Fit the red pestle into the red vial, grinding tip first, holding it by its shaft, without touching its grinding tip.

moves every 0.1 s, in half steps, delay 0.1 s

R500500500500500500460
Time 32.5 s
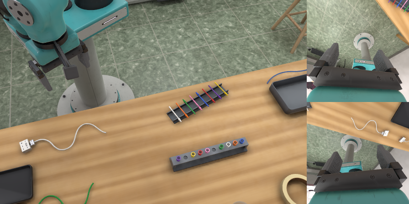C555 R448620354500600500427500431094 L551612442500600499427500432094

R504500501500494502460
R512502504497486504460
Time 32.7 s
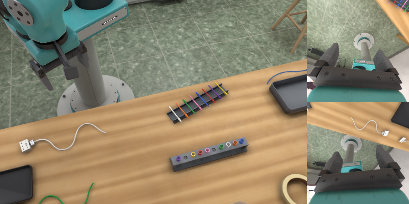C555 R449620354499600499430499429076 L551612442500600499427500432094

R521506507495478505460
R529510510495470507462
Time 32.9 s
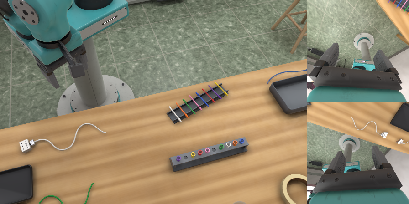C555 R451621354497600498435497425063 L551612442500600499427500432094

R535512511493466507500
R536512514493464507500
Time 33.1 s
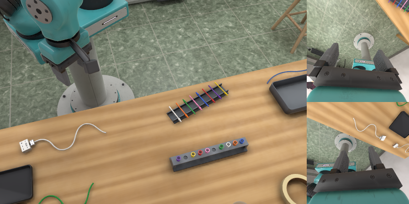C555 R454622356495600495445493417045 L551612442500600499427500432094

R536514514495464509500
R539516512495466509500
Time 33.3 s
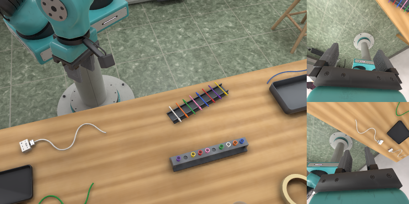C555 R458624357492599492458489410034 L551612442500600499427500432094

R540516514493466507500
R542518515493466507500
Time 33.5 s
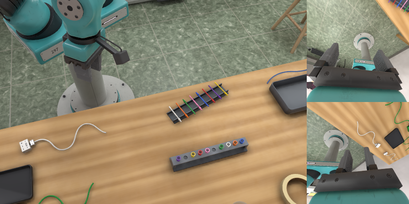C555 R463626359491599488470486406034 L551612442500600499427500432094

R542518515493466507500
R542520515493466507500
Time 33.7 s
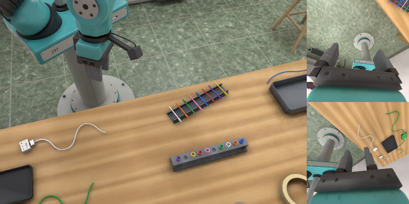C555 R469628361489598483487482403034 L551612442500600499427500432094

R544520515495464509500
R544522515495466509500
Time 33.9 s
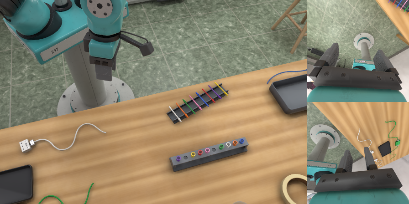C555 R473630362488597481498480402034 L551612442500600499427500432094

R546522515493466507500
R546522515493466507500
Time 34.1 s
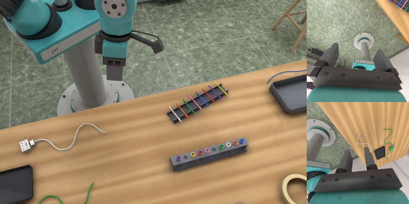C555 R478632364488597477511478403034 L551612442500600499427500432094

R548524517493466507500
R550524518495466507500
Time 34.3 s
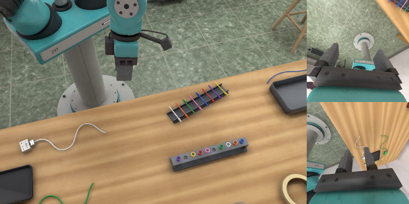C555 R483635366489595472524476406034 L551612442500600499427500432094

R550526516495464507500
R548526516493464507500
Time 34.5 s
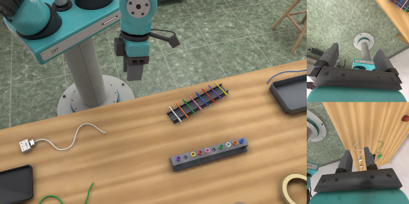C555 R489638368490595469538475411034 L551612442500600499427500432094

R548526516493466509500
R550528516493466509500
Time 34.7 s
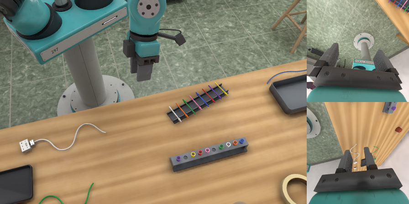C555 R494641369491593465550474418034 L551612442500600499427500432094

R550526518493466507500
R548526517495466507500
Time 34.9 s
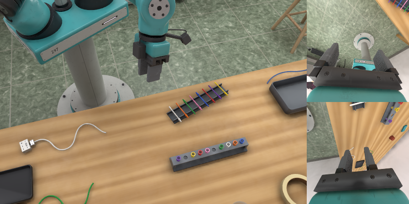C555 R500644371493592462562474426034 L551612442500600499427500432094

R548528516495466507500
R550528516493464507500
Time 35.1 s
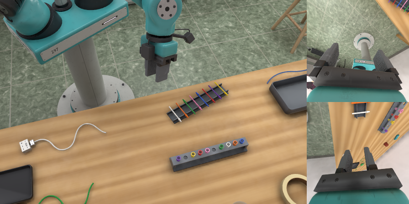C555 R505647373495591459572475435034 L551612442500600499427500432094

R548528517493464507500
R546528517495466507500
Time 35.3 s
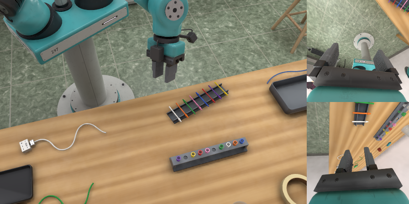C555 R510650375498590456581475447034 L551612442500600499427500432094

R544528515495466507500
R544528515493466507500
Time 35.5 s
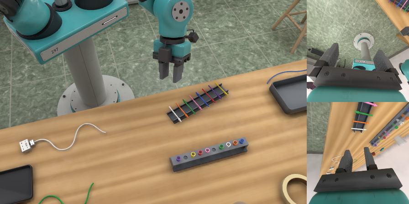C555 R515653377501589455588477458034 L551612442500600499427500432094

R546526515493466507500
R546526515493466507500
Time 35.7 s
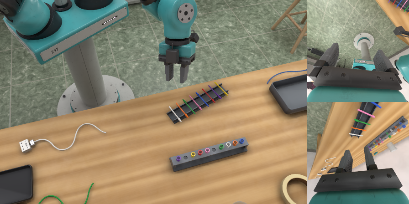C555 R520656379505588453593479471034 L551612442500600499427500432094

R542528515493466507500
R540528514495464509500
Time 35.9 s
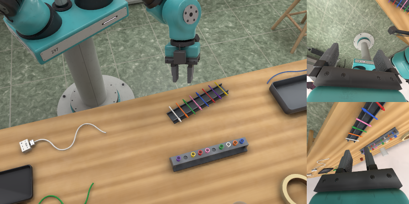C555 R525659380509587451597481484034 L551612442500600499427500432094

R540526514495464509500
R539524512493466507500
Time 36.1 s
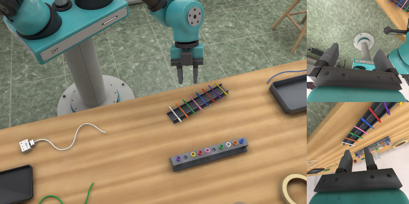C555 R530662382512586451599485498034 L551612442500600499427500432094

R535526511493466507500
R535524511495466507500
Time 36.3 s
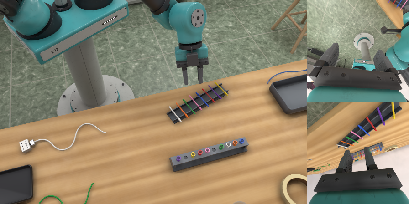C555 R535666383517585450598489514034 L551612442500600499427500432094

R533524511495466507500
R531524511493464507500
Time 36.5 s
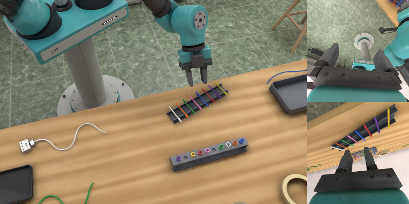C555 R538668385521585451596492528034 L551612442500600499427500432094

R529524510493464507500
R527522510495466507500
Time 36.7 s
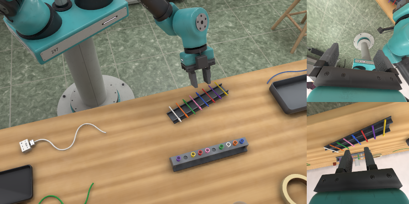C555 R541670386524584452593495538034 L551612442500600499427500432094

R521518509495470507500
R515514506495476505500
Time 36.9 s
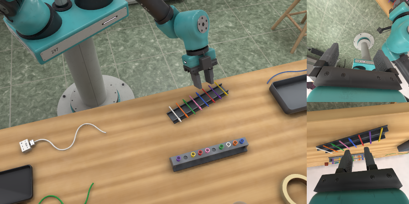C555 R543673387527584453587499548034 L551612442500600499427500432094

R510506503498486502500
hold
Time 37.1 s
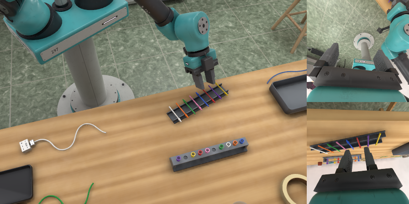C555 R544674387529584454584500554034 L551612442500600499427500432094

R500500500
hold
R500500500500500500481
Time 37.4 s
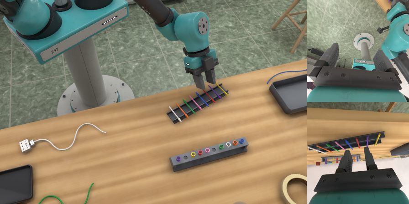C555 R544674387529584454584500554034 L551612442500600499427500432094

R499510504
R498524510502500500500
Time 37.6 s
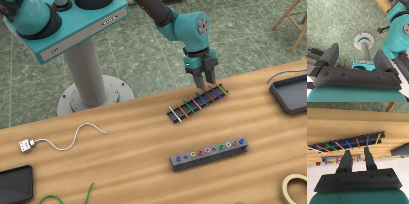C555 R544674387529584454584500554024 L551612442500600499427500432094

R497530510
R497530506502500502500
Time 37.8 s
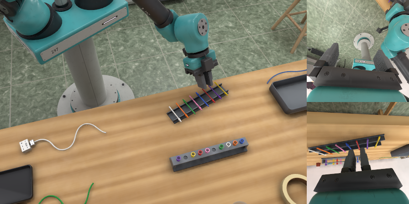C555 R544677389529584455584500554015 L551612442500600499427500432094

R500524500
R500520500
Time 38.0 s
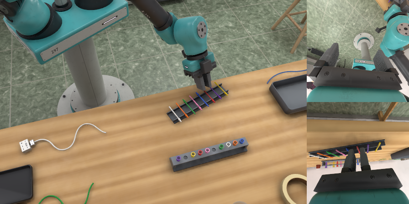C555 R544680389529585455584500554015 L551612442500600499427500432094

R500514500
R500510500
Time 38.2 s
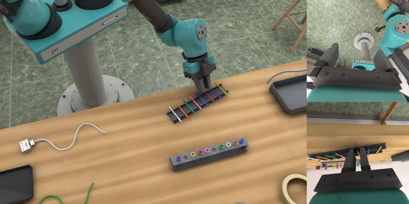C555 R544682389528585455584500554015 L551612442500600499427500432094

R500506500
hold
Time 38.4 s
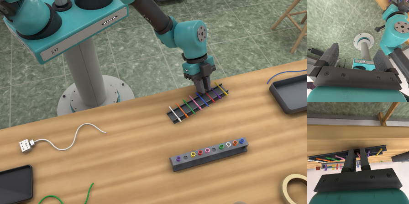C555 R544683389529585455584500554015 L551612442500600499427500432094

hold
R500500500500500500485
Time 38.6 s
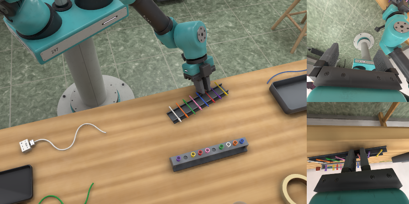C555 R544683389528585455584500554015 L551612442500600499427500432094

hold
hold
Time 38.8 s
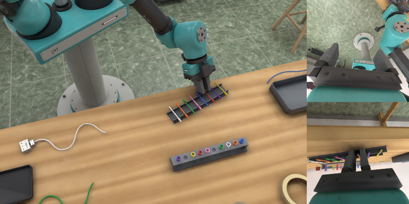C555 R544683389529585455584500554006 L551612442500600499427500432094

hold
hold
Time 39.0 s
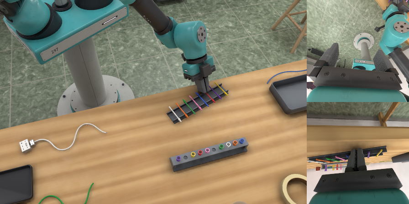C555 R544683389529585455584500554003 L551612442500600499427500432094

R500496500
R500488500
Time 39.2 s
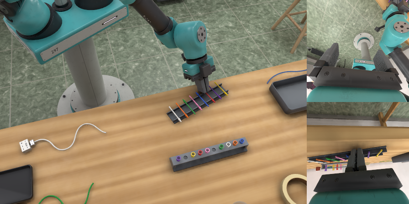C555 R544683389529585455584500554003 L551612442500600499427500432094

R500476500
R500466500
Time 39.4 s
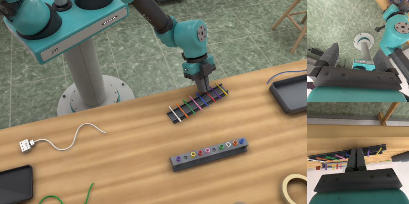C555 R544680389529585455584500554003 L551612442500600499427500432094

R500458500
R500456500
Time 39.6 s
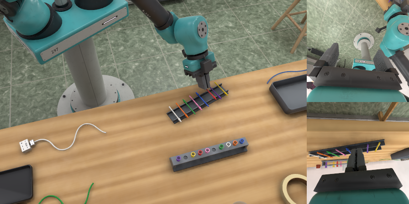C555 R544676389529585455584500554003 L551612442500600499427500432094

R500468502
R500486500
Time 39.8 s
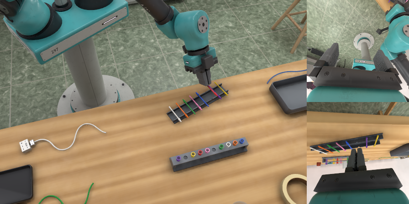C555 R544672389529585455584500554003 L551612442500600499427500432094

hold
hold
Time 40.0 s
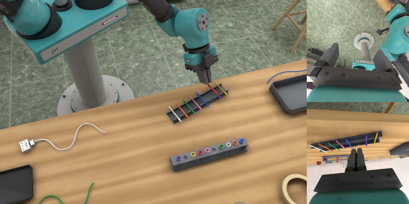C555 R544671389529585455584500554003 L551612442500600499427500432094

R500500500500500498500
R499494496505506495500
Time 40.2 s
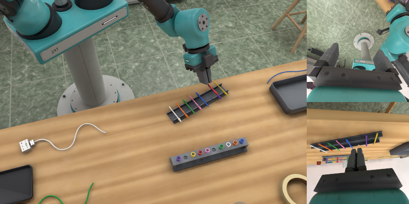C555 R544671389529585455584500554003 L551612442500600499427500432094

R498486488511512492500
R495480481518520489500
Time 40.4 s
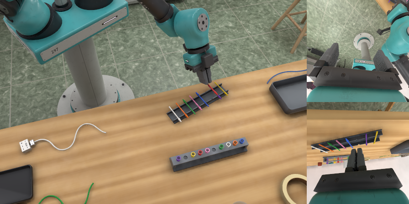C555 R543670388530585457587495550003 L551612442500600499427500432094

R495478477521524485500
R496476475523526483500
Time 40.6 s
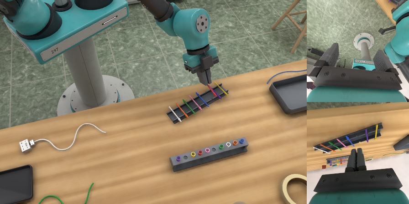C555 R543668385531587461590486541003 L551612442500600499427500432094

R494478473523526485500
R494478471523526485500
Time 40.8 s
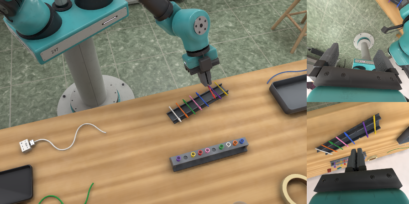C555 R542665382532588466593478530003 L551612442500600499427500432094

R494480471521524483500
R494482471521524483500
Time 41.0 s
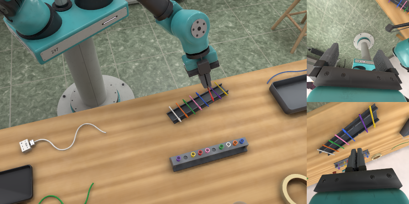C555 R542663379535589470593470519003 L551612442500600499427500432094

R495484469523526485500
R493482467523526485500
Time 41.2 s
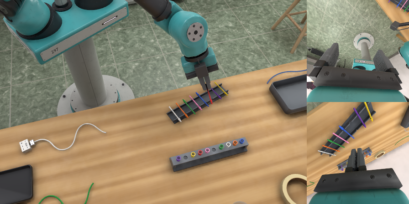C555 R541661375537589474593463507003 L551612442500600499427500432094

R493482467523526483500
R495486467523526483500
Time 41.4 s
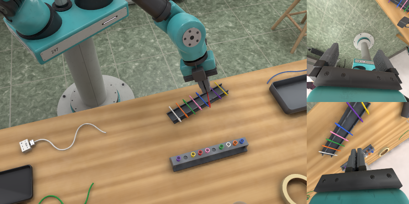C555 R540659372541589478590457494003 L551612442500600499427500432094

R495488465521524485500
R493488465521524485500
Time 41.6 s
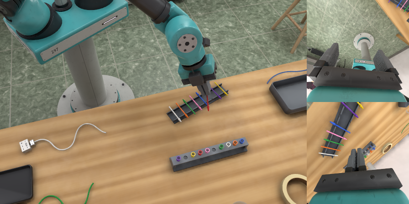C555 R540657367545588482585452479003 L551612442500600499427500432094

R495488465523526483500
R496490463523526483500
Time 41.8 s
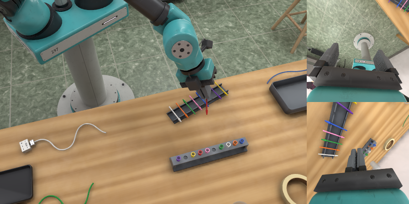C555 R539656363549586485579449466003 L551612442500600499427500432094

R493490465523524485500
R493492465523526485500
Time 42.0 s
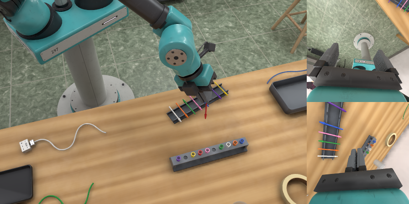C555 R539655360551585487574448457003 L551612442500600499427500432094

R496494463521526483500
R496494463521526483500
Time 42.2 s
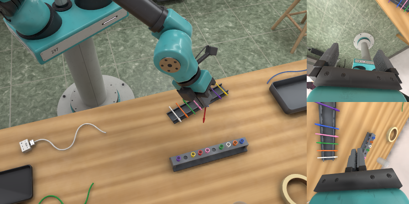C555 R538655356556582488566448446003 L551612442500600499427500432094

R493494465523524485500
R495494465523524483500
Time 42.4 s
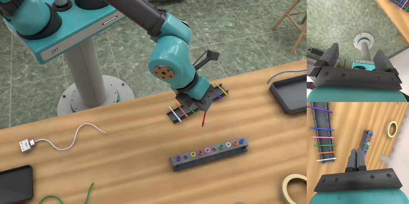C555 R537654352559580490557449435003 L551612442500600499427500432094

R495496467523526483500
R495498467523526485500
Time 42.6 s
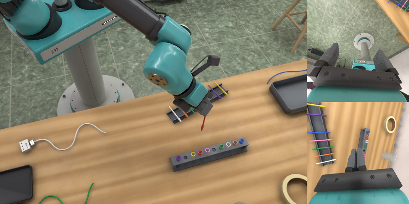C555 R537654348563577490546452425003 L551612442500600499427500432094

R497498467521524485500
R495502467521524485500
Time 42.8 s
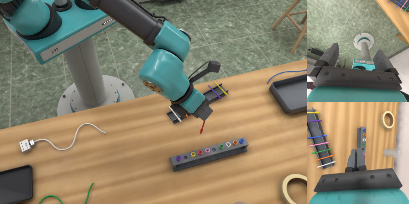C555 R536653343568573490534457416003 L551612442500600499427500432094

R495502467523526483500
R497502469523526483500
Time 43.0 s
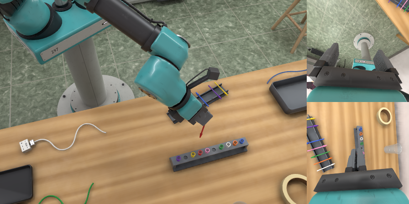C555 R536654340570570489525462411003 L551612442500600499427500432094

R496502471523524483500
R496502473523524483500
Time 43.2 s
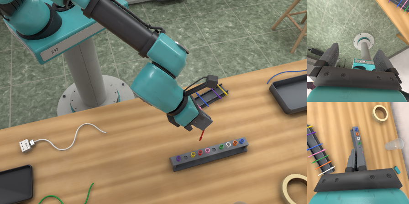C555 R535654337574567488514468406003 L551612442500600499427500432094

R496502473521526485500
R496504475523526485500
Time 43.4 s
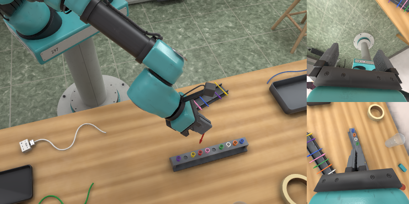C555 R535654334576563486503476403003 L551612442500600499427500432094

R496506475523524483500
R496506475523526483500
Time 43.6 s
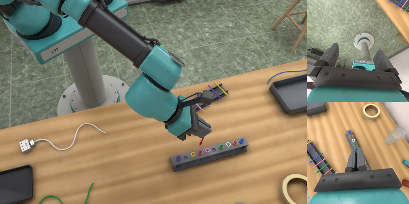C555 R534655331579560484492485402003 L551612442500600499427500432094

R499506482521524485500
R500506486516518488500
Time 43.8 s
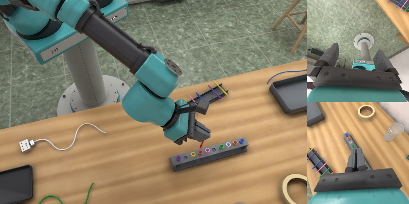C555 R534655329580556481482493402003 L551612442500600499427500432094

R498506490511514492500
R499502496507508495500
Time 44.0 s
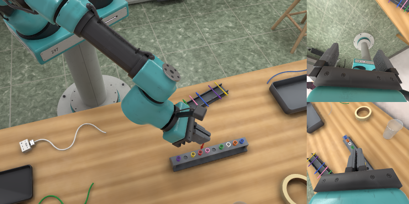C555 R534656328581555479476499403003 L551612442500600499427500432094

hold
hold
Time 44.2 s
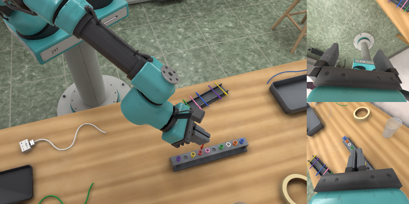C555 R534656328581554479475500403003 L551612442500600499427500432094

R500506498
R500514498500500498500
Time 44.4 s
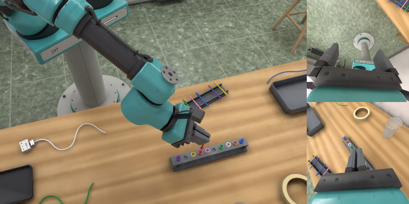C555 R534657328581554479475500403003 L551612442500600499427500432094

R500516500498500498500
R500516500498500498500
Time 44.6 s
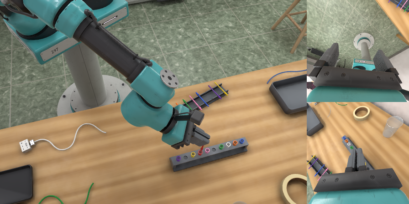C555 R534659328582553478475500403003 L551612442500600499427500432094

R498516500
R498518500
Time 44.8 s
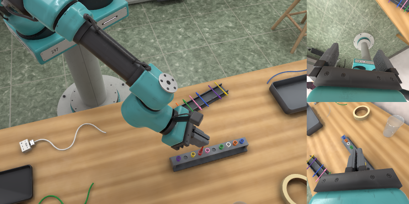C555 R534661328582553478475500403003 L551612442500600499427500432094

R500520500
R500522500
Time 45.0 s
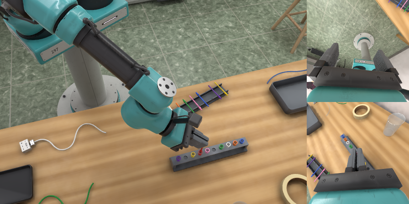C555 R534663328582553478475500403003 L551612442500600499427500432094

R500522500
R500524500
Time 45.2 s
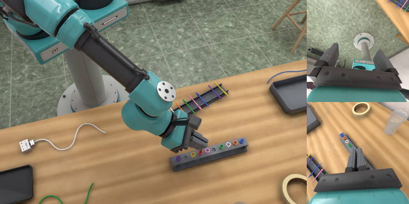C555 R534665328582553478475500403003 L551612442500600499427500432094

R502520500
R500518498
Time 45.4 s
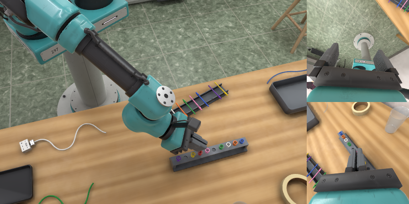C555 R534668328582553478475500403003 L551612442500600499427500432094

R500516500
R500512500
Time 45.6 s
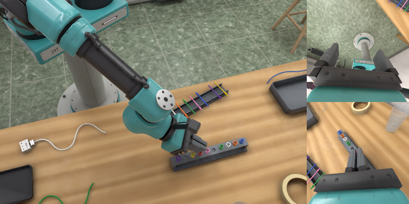C555 R534669328582553478475500403003 L551612442500600499427500432094

R500506500
hold
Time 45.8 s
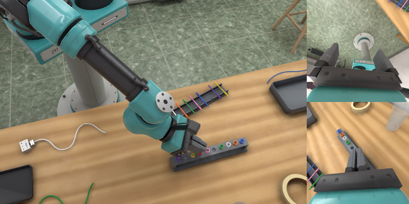C555 R534670328582553479475500403003 L551612442500600499427500432094

hold
R500502500500500500513
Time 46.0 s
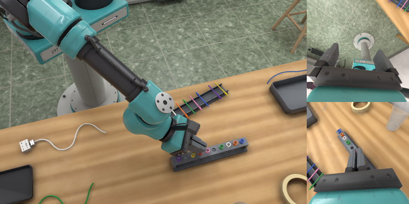C555 R534670328582553479475500403003 L551612442500600499427500432094

hold
hold
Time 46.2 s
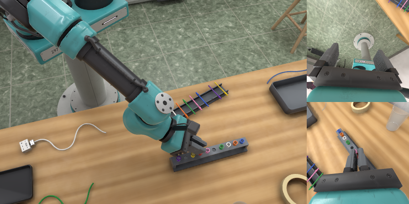C555 R534670328582553479475500403016 L551612442500600499427500432094

hold
R498496500500500500540
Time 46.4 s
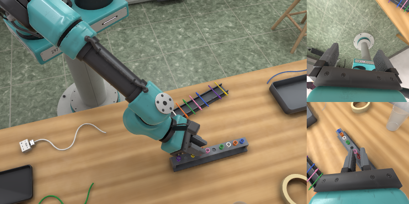C555 R534670328582553479475500403016 L551612442500600499427500432094

R492490501500500500540
R483480503500500500535
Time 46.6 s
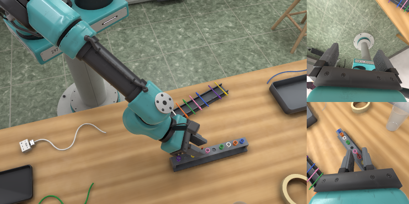C555 R533669328582553479475500403033 L551612442500600499427500432094

R475470506
R464456511
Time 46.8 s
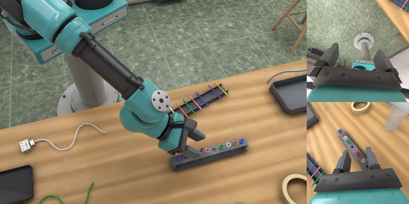C555 R531666329582553478475500403051 L551612442500600499427500432094

R453442513
R449436514
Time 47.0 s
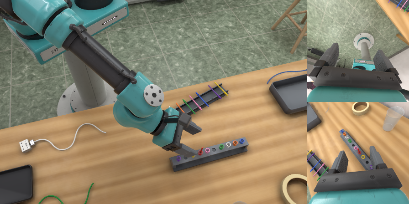C555 R525660330582553478475500403059 L551612442500600499427500432094

R449440514
R456446511
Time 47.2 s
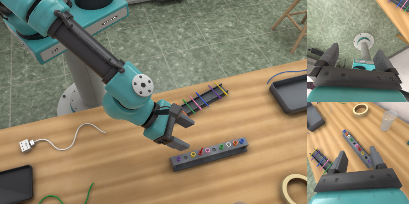C555 R520653331582553478475500403059 L551612442500600499427500432094

R469462507
R483480505
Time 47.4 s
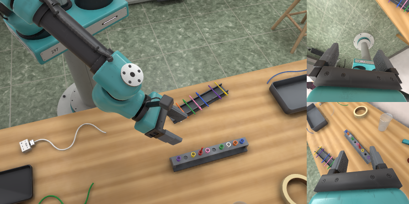C555 R516648332582553478475500403059 L551612442500600499427500432094

R493492503
hold
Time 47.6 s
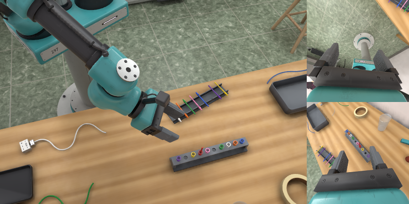C555 R515647333582553479475500403059 L551612442500600499427500432094

hold
hold
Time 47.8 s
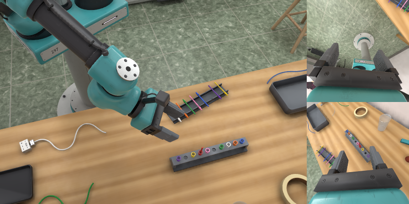C555 R515647333582553479475500403059 L551612442500600499427500432094

hold
hold
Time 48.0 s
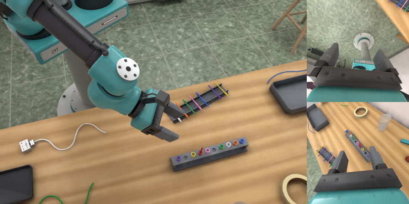C555 R515647333582553479475500403059 L551612442500600499427500432094

hold
hold
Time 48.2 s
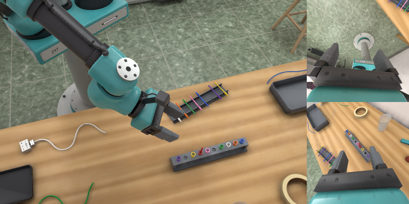C555 R515647333582553479475500403059 L551612442500600499427500432094

hold
hold
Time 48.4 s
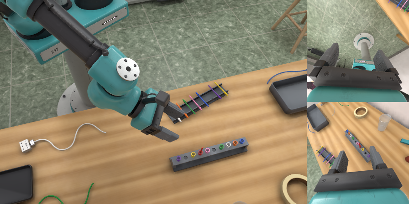C555 R515647333582553479475500403059 L551612442500600499427500432094

done
